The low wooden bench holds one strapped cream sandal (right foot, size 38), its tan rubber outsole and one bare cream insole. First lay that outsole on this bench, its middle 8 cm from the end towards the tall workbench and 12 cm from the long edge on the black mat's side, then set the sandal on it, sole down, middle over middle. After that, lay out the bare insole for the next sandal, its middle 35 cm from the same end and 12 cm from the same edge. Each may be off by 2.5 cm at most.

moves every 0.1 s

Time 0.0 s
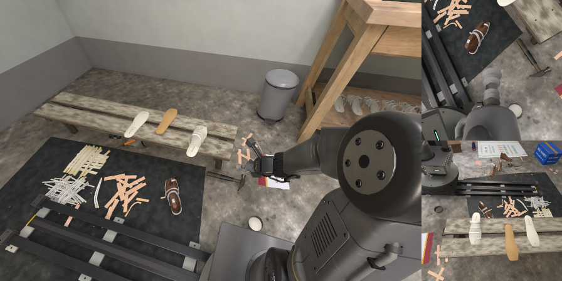C551 R527647333441570539557502582040e549538268

hold
hold
B500502500
B500509500
B500520500
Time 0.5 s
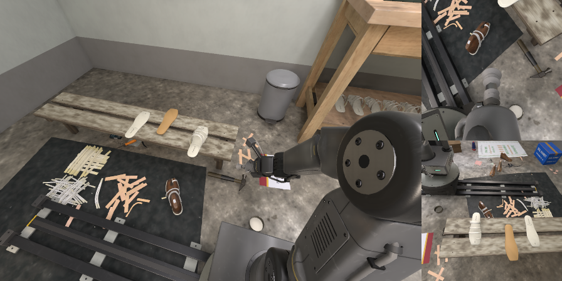C551 R527647333441570539557502582040e550538268

B500530500
B500539500
B500546500
B500553500
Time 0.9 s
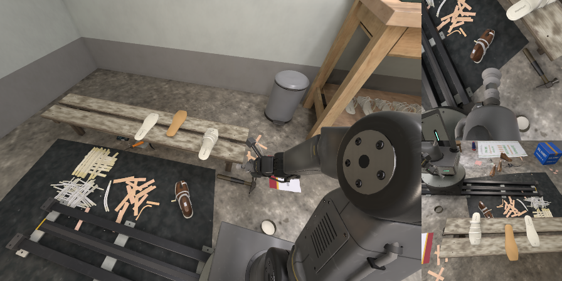C551 R527647333441570539557502582040e552538267

B499559500
B499563501
B500565501
B500565500
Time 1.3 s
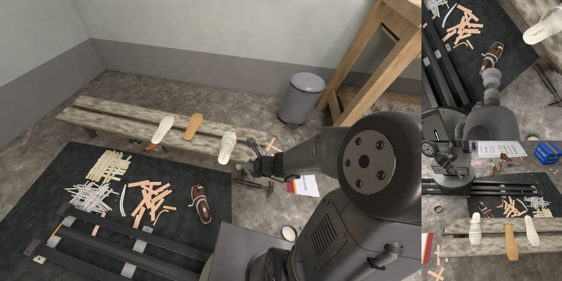C551 R527647333441570539557502582040e549538268

B500564500
B500563500
B500559500
B500553500
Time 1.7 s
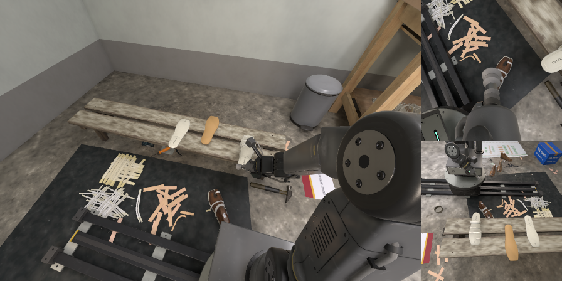C551 R527647333441570539557502582040e552538267

B500547500
B500539500
B500530500
B500521500
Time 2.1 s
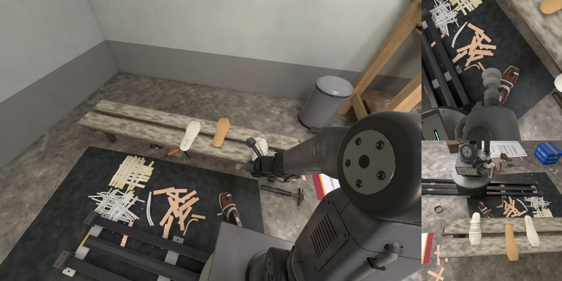C551 R527647333441570539557502582040e550538268

B500511500
hold
hold
B500500500
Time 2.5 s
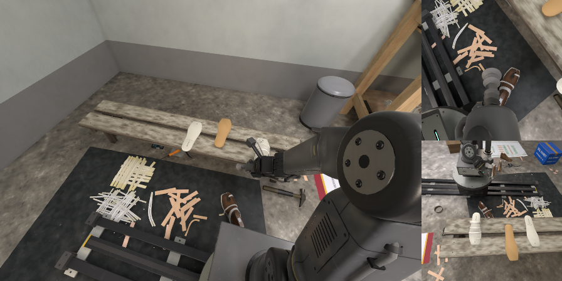C551 R527647333441570539557502582040e549538268

hold
hold
R498505515501498498500
R495509530502497495500
R493513540501496490500
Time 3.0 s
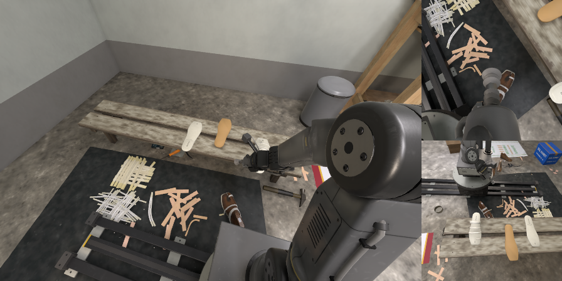C551 R525650342443573539554497584040e549540274

R492514545501496485500
R492515548501497482500
R492516548500497480500
R492517548500497479500
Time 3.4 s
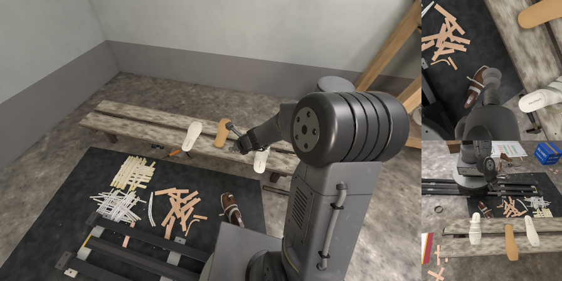C551 R522658363463586536546483587040e544547288

R492517548500496479500
R492518547499496479500
R492519547500496481500
R492519547501495485500
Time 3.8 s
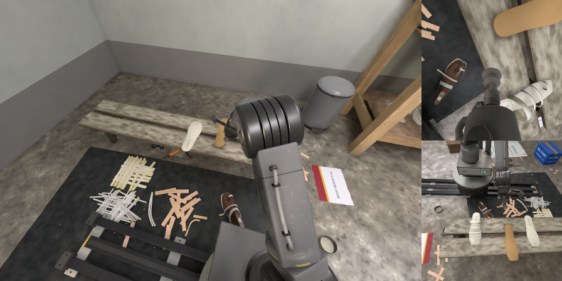C551 R518665382485593534535473590040e525559301

R493521546501494489500
R493523545502493492500
R493524544503493495500
R494526543503492497500
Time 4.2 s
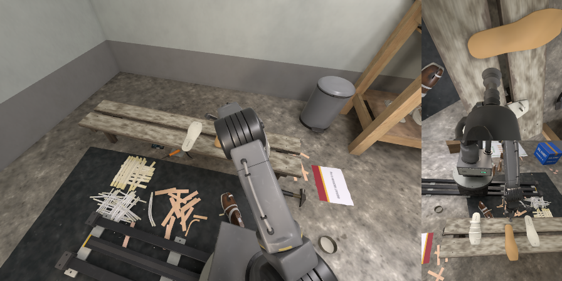C551 R514676404493593535520467592040e517578313

R495528541503492498500
R495526534499494498500
R497521525496495498500
R499512513497497498500
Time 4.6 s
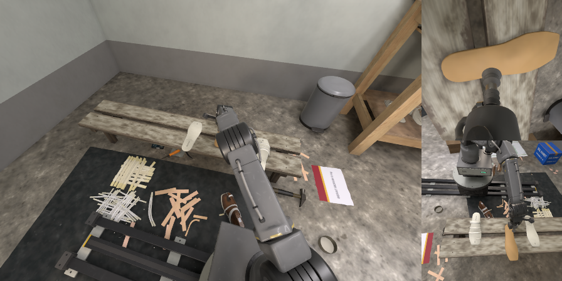C551 R512687417494595532510469595040e519599323

R500504504
hold
hold
hold
R501502500499500500500
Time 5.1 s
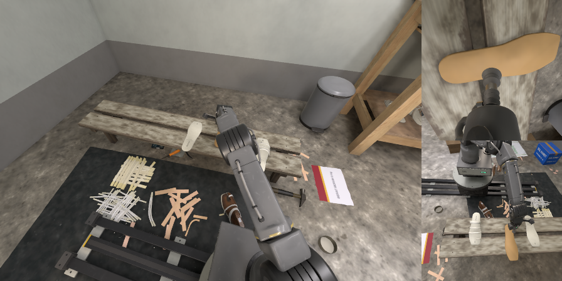C551 R512687418494595531510469595040e519601324

R505514498495500499500
R510526497490500498460
R509531498488500498500
R505529499490500498500
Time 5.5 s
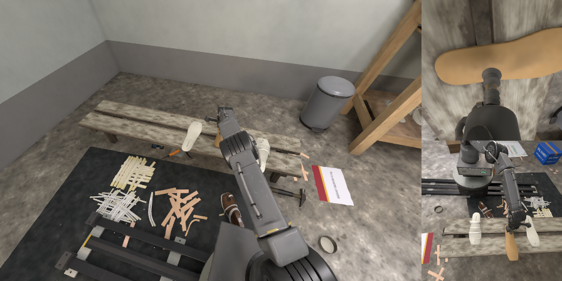C551 R515696417496598519509481598040e523615327

R503523499494500499500
R501516499
R499508500
R500502500
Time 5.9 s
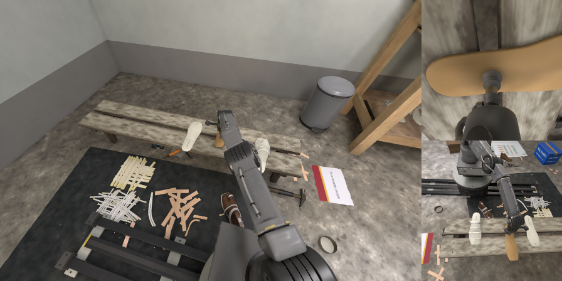C551 R516703417497599514509486599040e527626328

R500495500
R501487500
R503477500506500501500
R505471498512500501500
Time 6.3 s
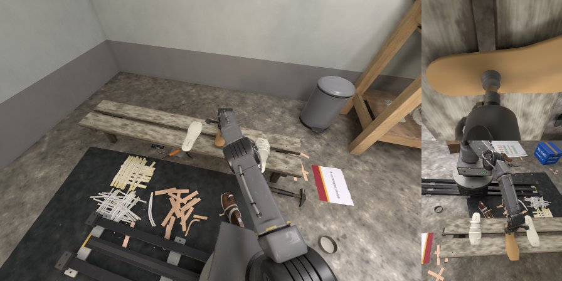C551 R516698417496598517510483598000e524617327

R507470496513500501500
R511475494511500501500
R509484495507500500500
hold
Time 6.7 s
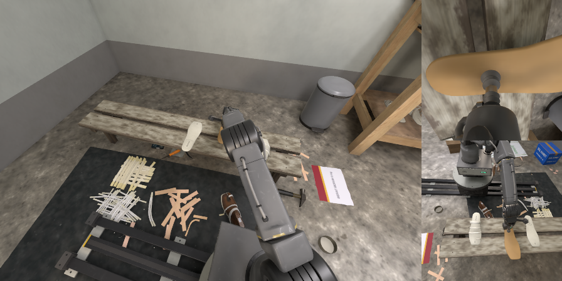C551 R520687415495594533510468594000e522596324

R500499500
hold
hold
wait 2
R500500501
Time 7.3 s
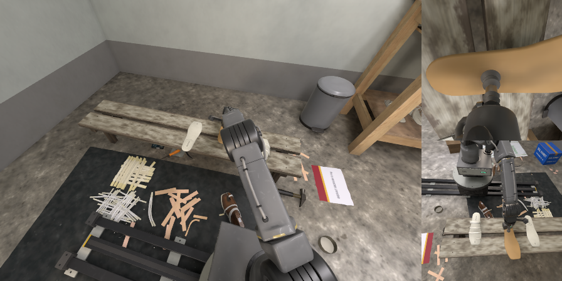C551 R520687415495594533510468594000e522596323

hold
hold
R500499500
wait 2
R513494494503500500500e502486496
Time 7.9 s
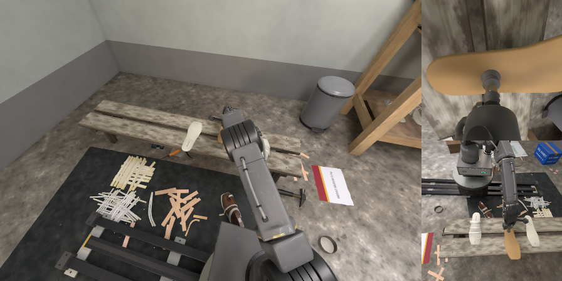C551 R520687415495594533510468594000e522596323

R528488488505500500500
R537484483503501498500
R542484481500501497500
R545485480499500497500
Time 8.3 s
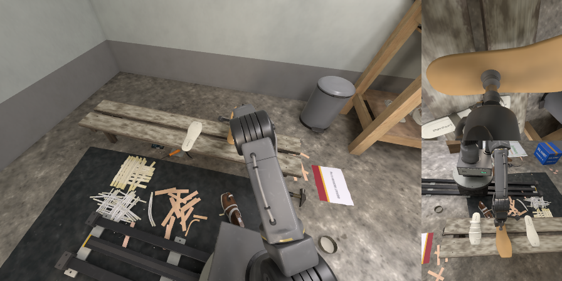C551 R533682409497593537510464593000e527583320

R546488479499500497500
R546490479499501497500
R546492479499501497500
R547494479499500497500
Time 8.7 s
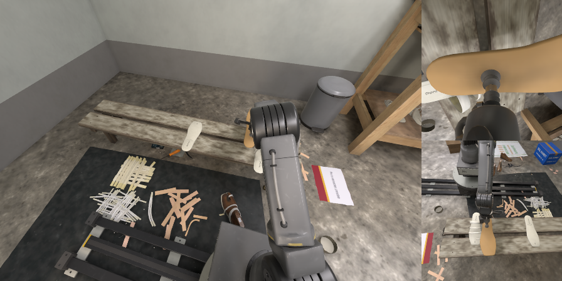C551 R554677400502594535509465593000e537574317

R547496479499500497500
R547499479499501496500
R547502479499501496500
R546506479499501497500
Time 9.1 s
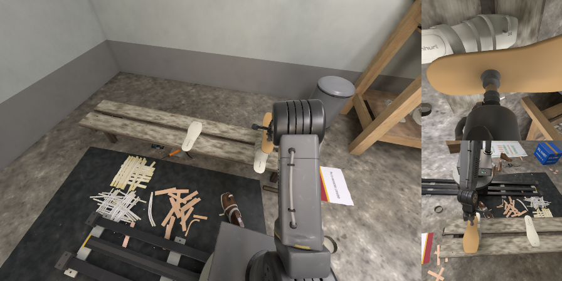C551 R578676390507594534507466594000e548570314

R545510480498500497500
R542519481498500497500
R538527483497501498500
R528533488493500501500
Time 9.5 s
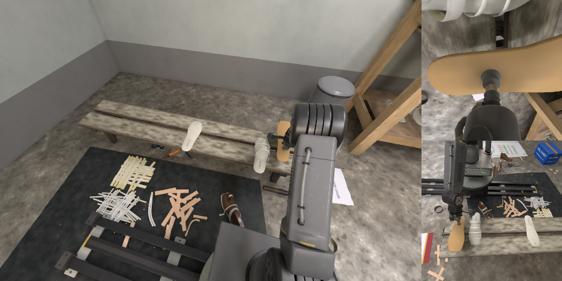C551 R595683382511595531507469595000e560574316

R519536492489500503500
R513534494489500504500
R509528496491500504500
R505520498
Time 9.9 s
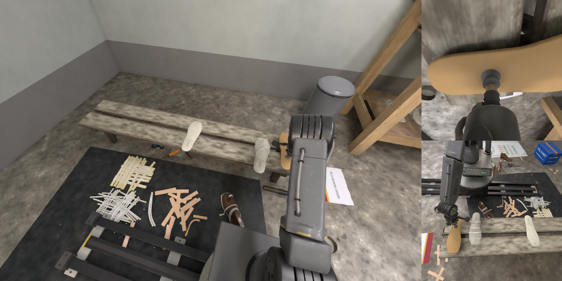C551 R603699379506599514508486599000e564588322

R501514499499500500530
R500507500
hold
hold
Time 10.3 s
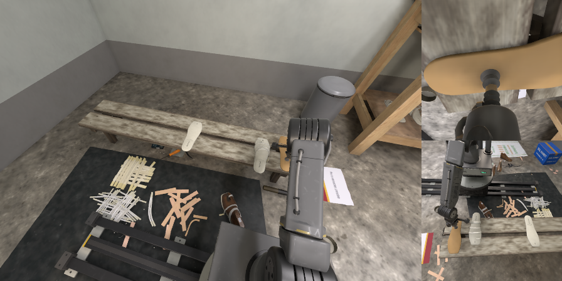C551 R604703379505599512508487599040e565591323

hold
hold
hold
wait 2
R496487499503500499500
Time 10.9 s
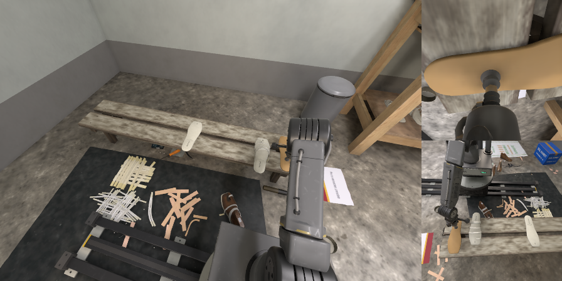C551 R604703379506599513508487599040e565591323

R491473498506500498500
R483466497509500497500
R474468495510500497500
R464477492507500499500
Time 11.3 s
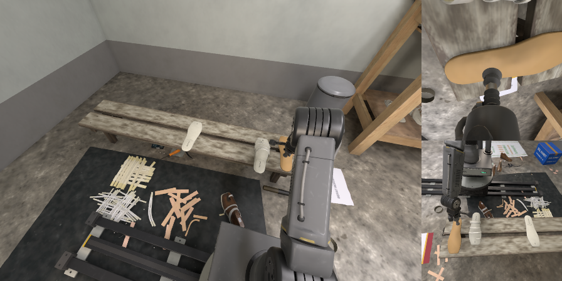C551 R596690377509596525507474596040e561576317

R457488490503500501500
R455496492501500502500
R456500495500499502500
R462503499499499503500
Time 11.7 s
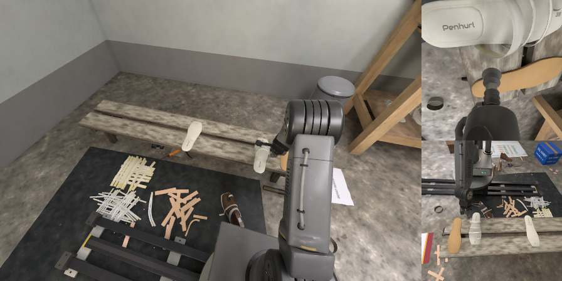C551 R577687373507596528507471596040e552568313

R470503503
R483503502
R495501501
hold
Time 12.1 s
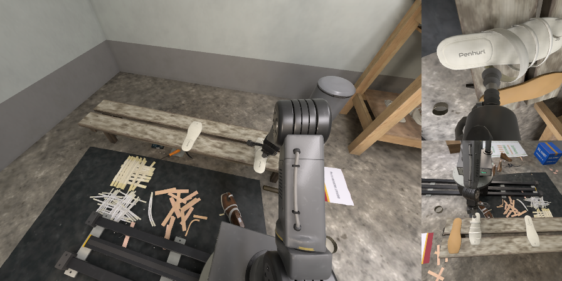C551 R569688374505596527507472596040e547569313

hold
hold
R500502500499500501500
R499514502496500501500
R498527503492500502460
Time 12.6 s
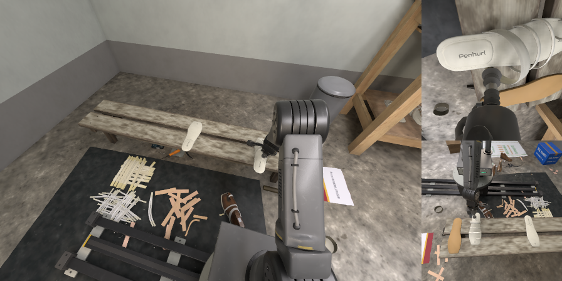C551 R568690374504597525508475597040e547571315

R498531503491500502500
R499527503493500501500
R500521502496500501500
R500514501
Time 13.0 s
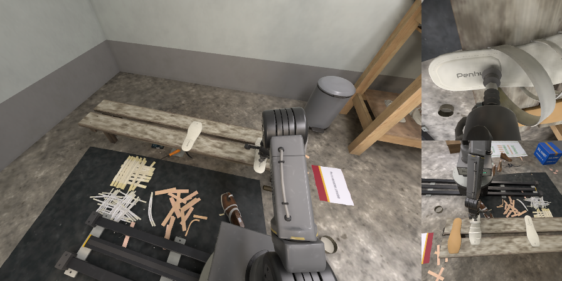C551 R568702376502599514508486599000e545582322

R500507500
R499503499
R500497499
R500489499
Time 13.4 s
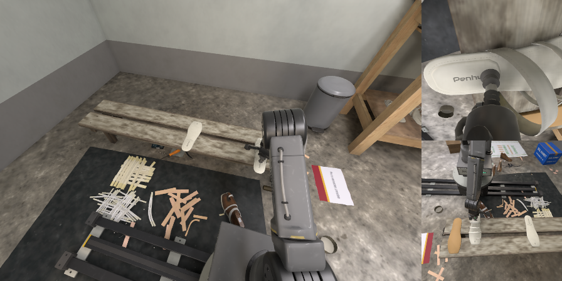C551 R568703376502599514508486599000e545583322

R503477500505500499500
R506469500509500498500
R509470501509500497500
R511476501507500497500
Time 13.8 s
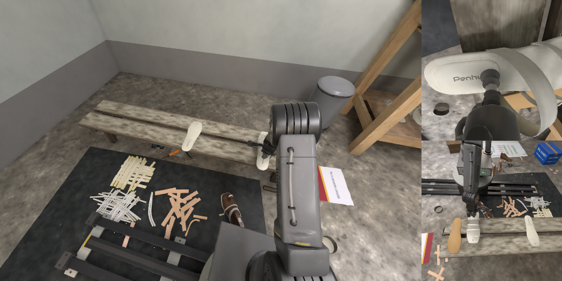C551 R570691376505597524507476597000e547573316

R507486500504500499500
R502495500502500500500
hold
hold
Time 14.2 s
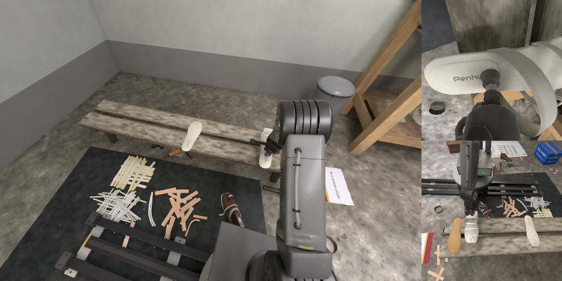C551 R572687376505596527507472596000e549570314

hold
R502500500
R513496501501500499500
R526492502502500498500
R537491503503500497500
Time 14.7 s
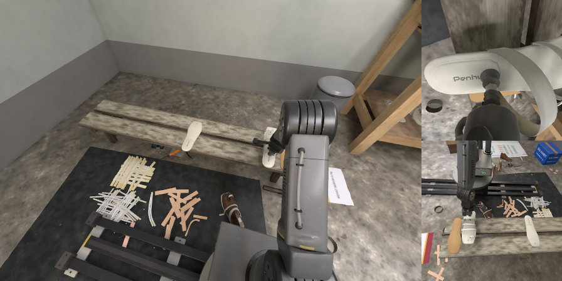C551 R576686376506596528507471596000e552569314

R543494503502500496500
R545500503499500497500
R543508503496500498500
R533520503493499501500
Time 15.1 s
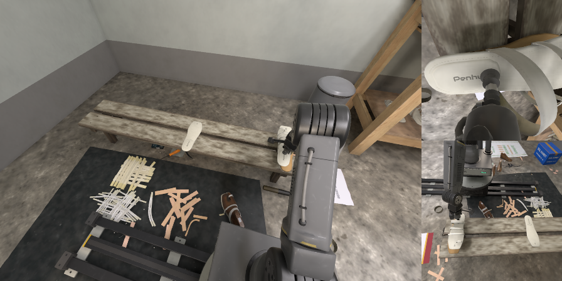C551 R597686378511596527505472596000e560574315

R521528502491499503500
R511529501491500503500
R505524500493500503500
R502518500496500502500
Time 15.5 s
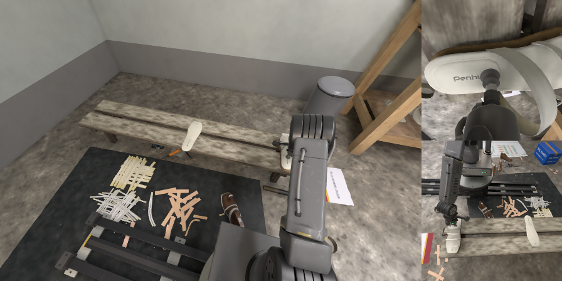C551 R604697379507599515506485599000e564587322

R501512500499500500530
R500507500500500500500
hold
hold
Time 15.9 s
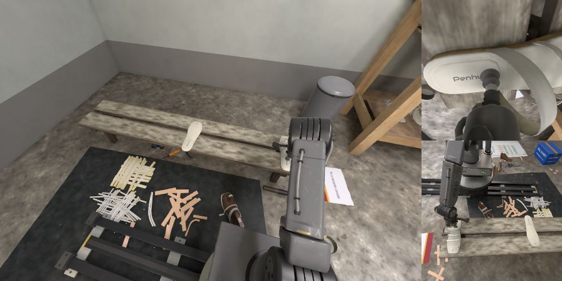C551 R604701379505599512506487599040e565590323

R499501500
hold
hold
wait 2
R499485498503500498500
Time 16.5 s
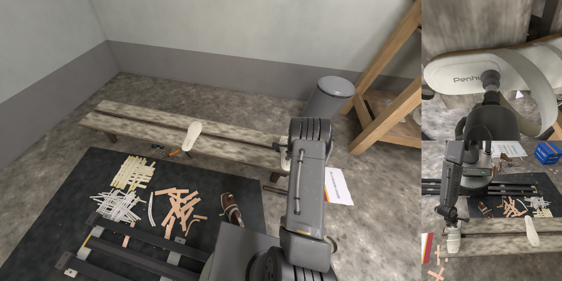C551 R604701379505599513506487599040e565590323

R498469496507500497500
R498458495511500495500
R499455494513500494500
R499458495509500496500
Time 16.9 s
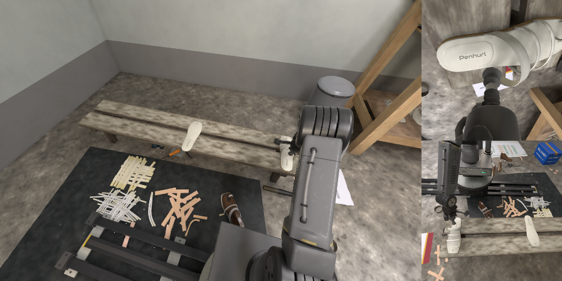C551 R603684376512595528504471596040e564573314

R500467496
R500482497
R500494499
hold
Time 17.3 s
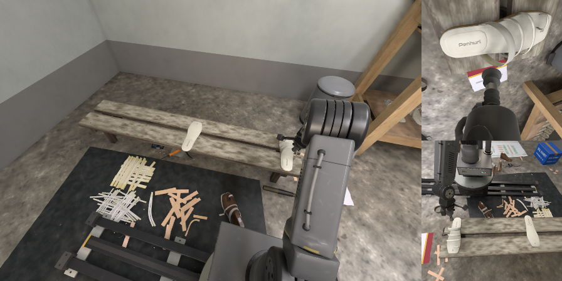C551 R603675375513594530504469595040e562566310

hold
hold
B500502500
B500510500
B500524500
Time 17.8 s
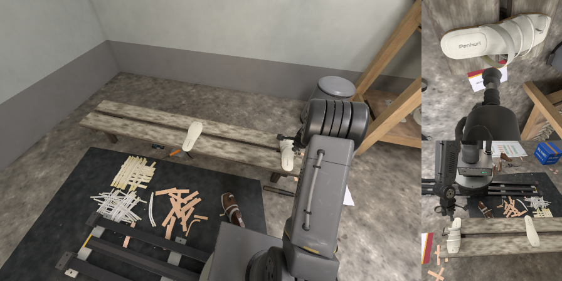C551 R603675375513594530504469595040e561566310

B500538500
B500548500
B500555500
B499558500
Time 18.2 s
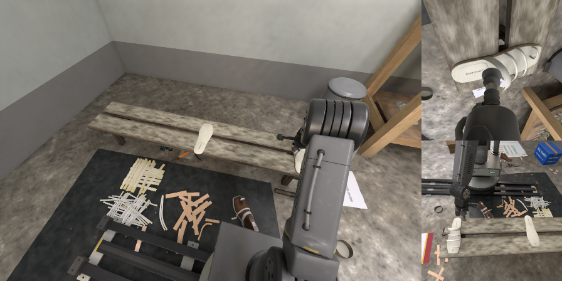C551 R603675375513594530504469595040e561566310

B499556500
B501550500
B500542500
B499530500
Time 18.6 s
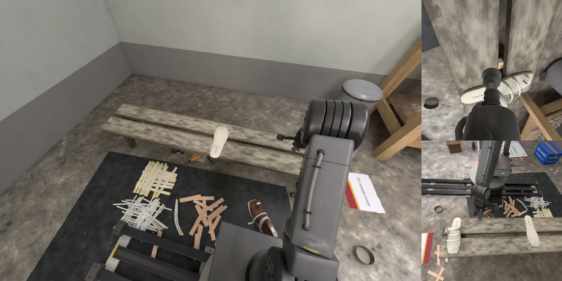C551 R603675375513594530504469595040e562566310

B500515500
hold
hold
hold
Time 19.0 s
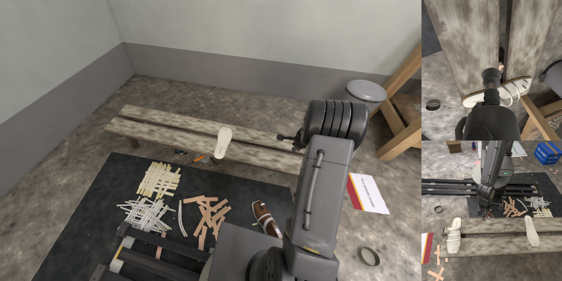C551 R603675375513594530504469595040e562566310

hold
hold
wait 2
R484502506500500501500
R468504512501500502500
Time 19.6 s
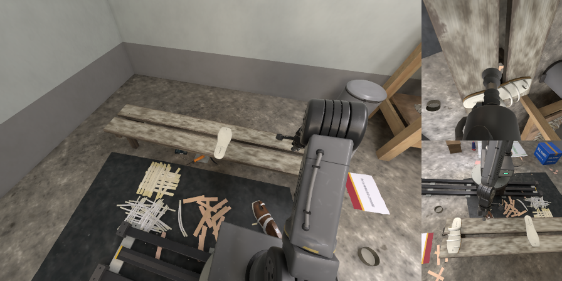C551 R600675376513594530504469595040e560566310

R458506516501499503500
R452506518501499503500
R449507519501500503500
R450507519502500504500
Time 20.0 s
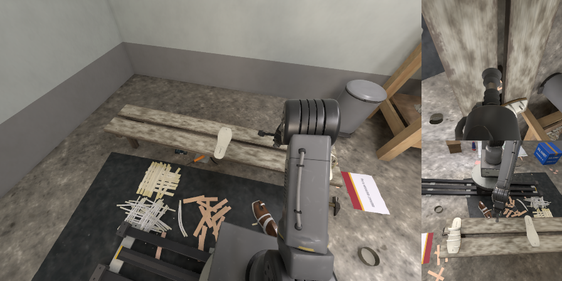C551 R582678383509594532505468595040e550568313

R450508519502499504500
R450508519501499503500
R450509519501499503500
R450508518501499503500
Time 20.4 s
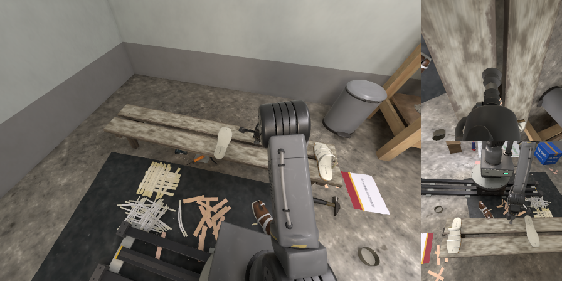C551 R560681391503594533505466594040e539573316

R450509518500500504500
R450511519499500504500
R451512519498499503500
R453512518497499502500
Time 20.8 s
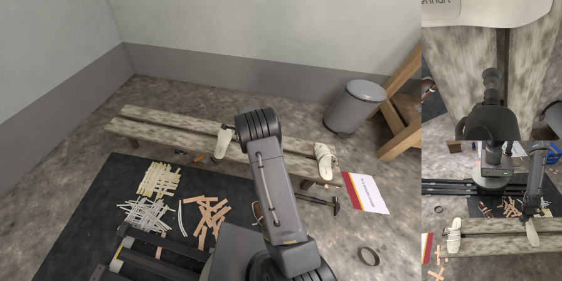C551 R534687400498595532507468595040e527582319

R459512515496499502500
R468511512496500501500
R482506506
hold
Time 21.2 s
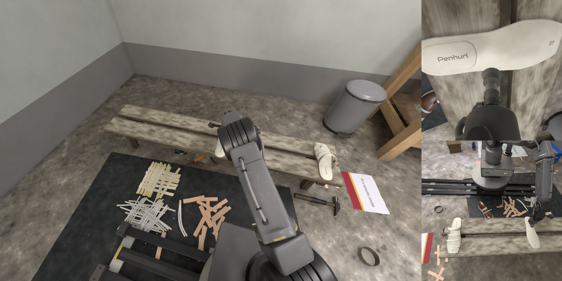C551 R520691405496596527507474596040e519592321

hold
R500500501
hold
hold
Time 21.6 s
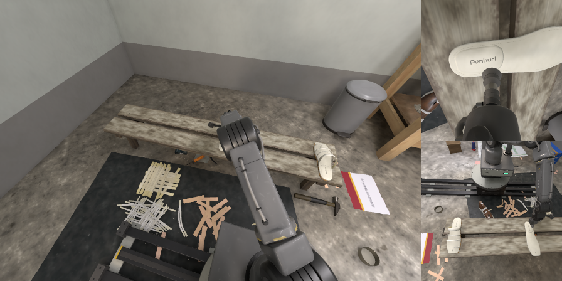C551 R520691405496596527507473596040e519592321

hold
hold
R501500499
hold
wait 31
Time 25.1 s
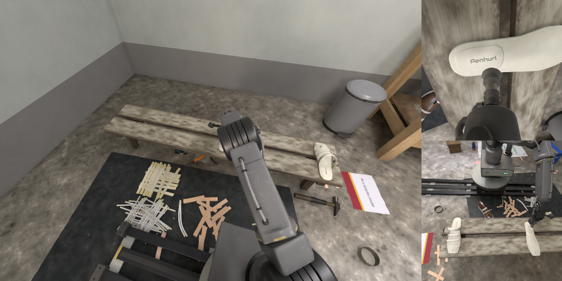C551 R520691405496596527507473596040e519592321

R503510507495500500500
R505520514491500499460
R504524511491500498500
R502522506493500499500
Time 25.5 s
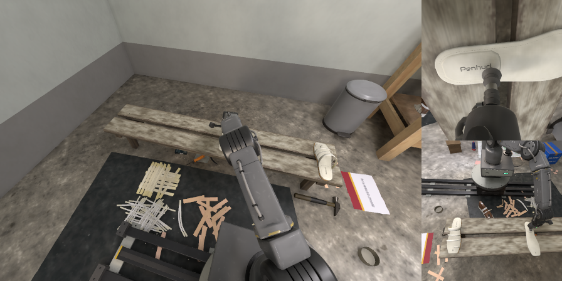C551 R522699409498599516506484599040e521605325

R501518503
R501513501
hold
R500503499
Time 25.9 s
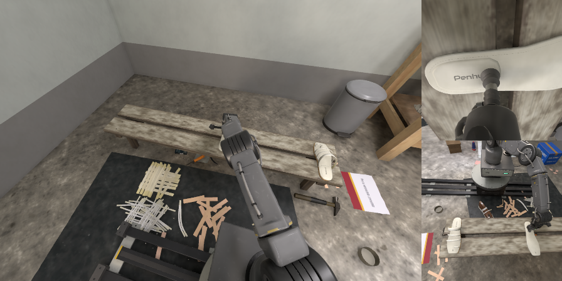C551 R522703410498599514507486599000e523611327

R500496499
R501488499501500500500
R503477499506500501500
R506470498511500501500
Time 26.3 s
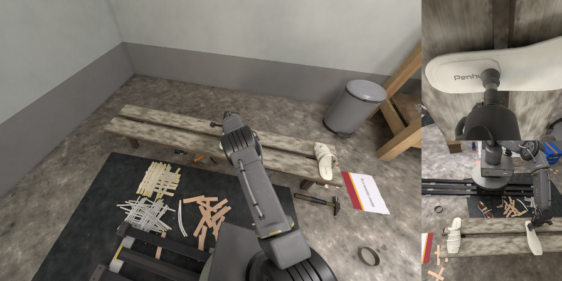C551 R523696410497598520507480598000e522605326

R509470496512500501500
R510476495510500501500
R507486497506500500500
R503495499
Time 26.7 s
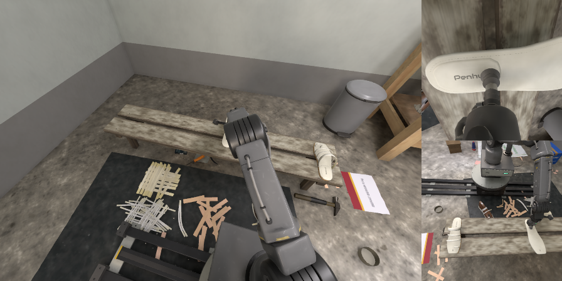C551 R526687408496595532507469595000e523590322

hold
R500500500
hold
R500500500
R510497495502500500500
R525493489503500499500
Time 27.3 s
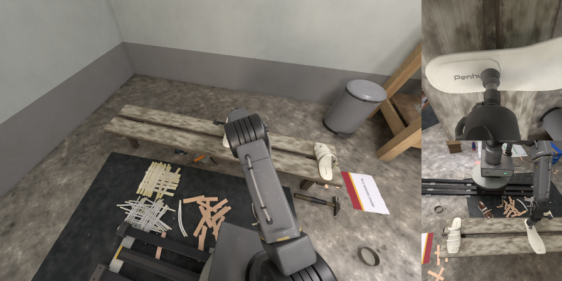C551 R527687408496595532507468595000e524588321

R538490484503500498500
R545490481501500497500
R548491479500501497500
R549494478499501496500
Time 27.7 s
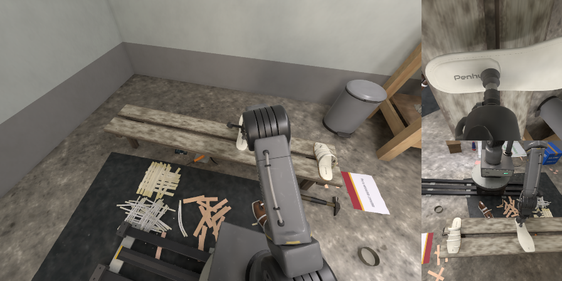C551 R545683400500594535506465593000e534578318

R549497478499500496500
R550499478499500497500
R549504479498501497500
R547511480497501497500
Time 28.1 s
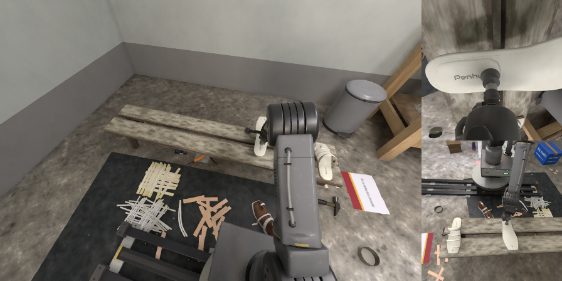C551 R570682390505594533505467594000e546573316

R540521482494500498500
R531531486490500500500
R521535491488500502500
R512531495489500502500
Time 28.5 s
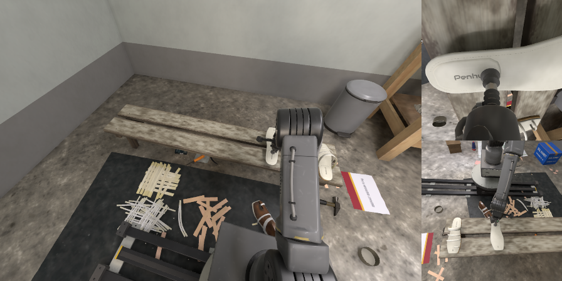C551 R584695384505598520505480598000e553582321

R507524497493500501500
R503518499498500501530
R501510500
hold
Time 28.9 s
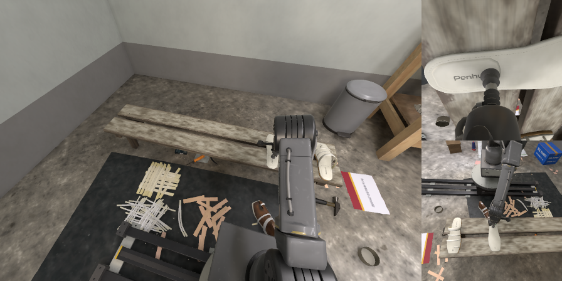C551 R586703383504599513505486599000e555590325

hold
hold
hold
hold
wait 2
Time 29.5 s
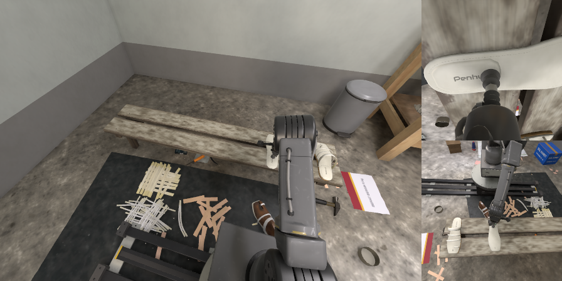C551 R586703383504599514505486599040e555590324

R499488498502500499500
R498475496505500498500
R497466492509500497500
R497462487511500497500
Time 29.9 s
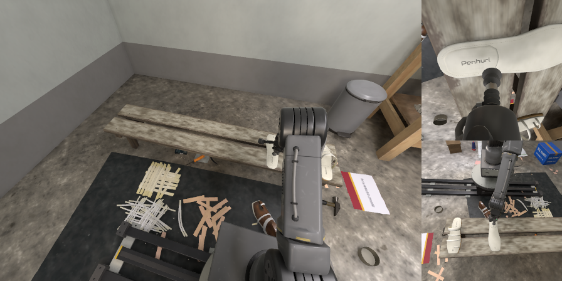C551 R585691380507597524504476597040e554579320

R495461482509500498500
R494463479505500499500
R492466475501500499500
R491471472499500500500
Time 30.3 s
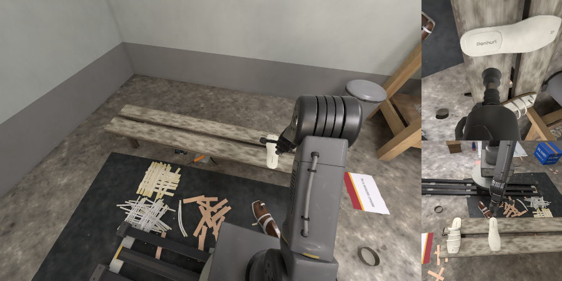C551 R582675370509595531504469595040e554562307

R493478474498500501500
R494484479
R496492488
hold
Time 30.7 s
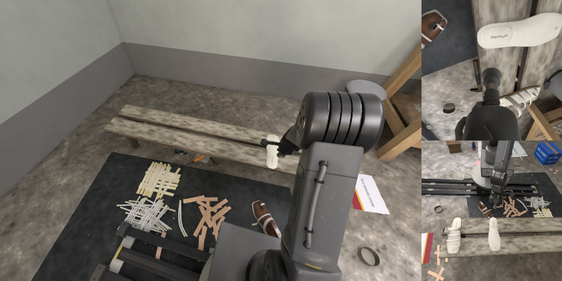C551 R580669362508595529504470595040e551554299

hold
hold
hold
hold
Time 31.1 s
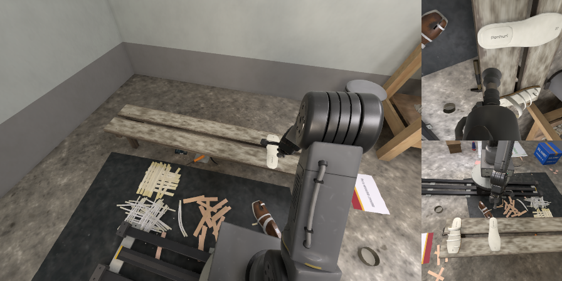C551 R580669362508595529504471596040e551554299

hold
hold
hold
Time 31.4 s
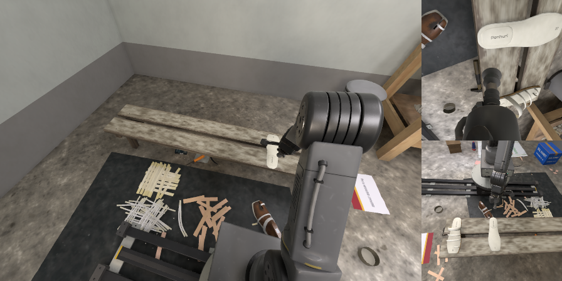C551 R580669362508595529504471596040e551554299

hold
hold
hold
hold
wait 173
done
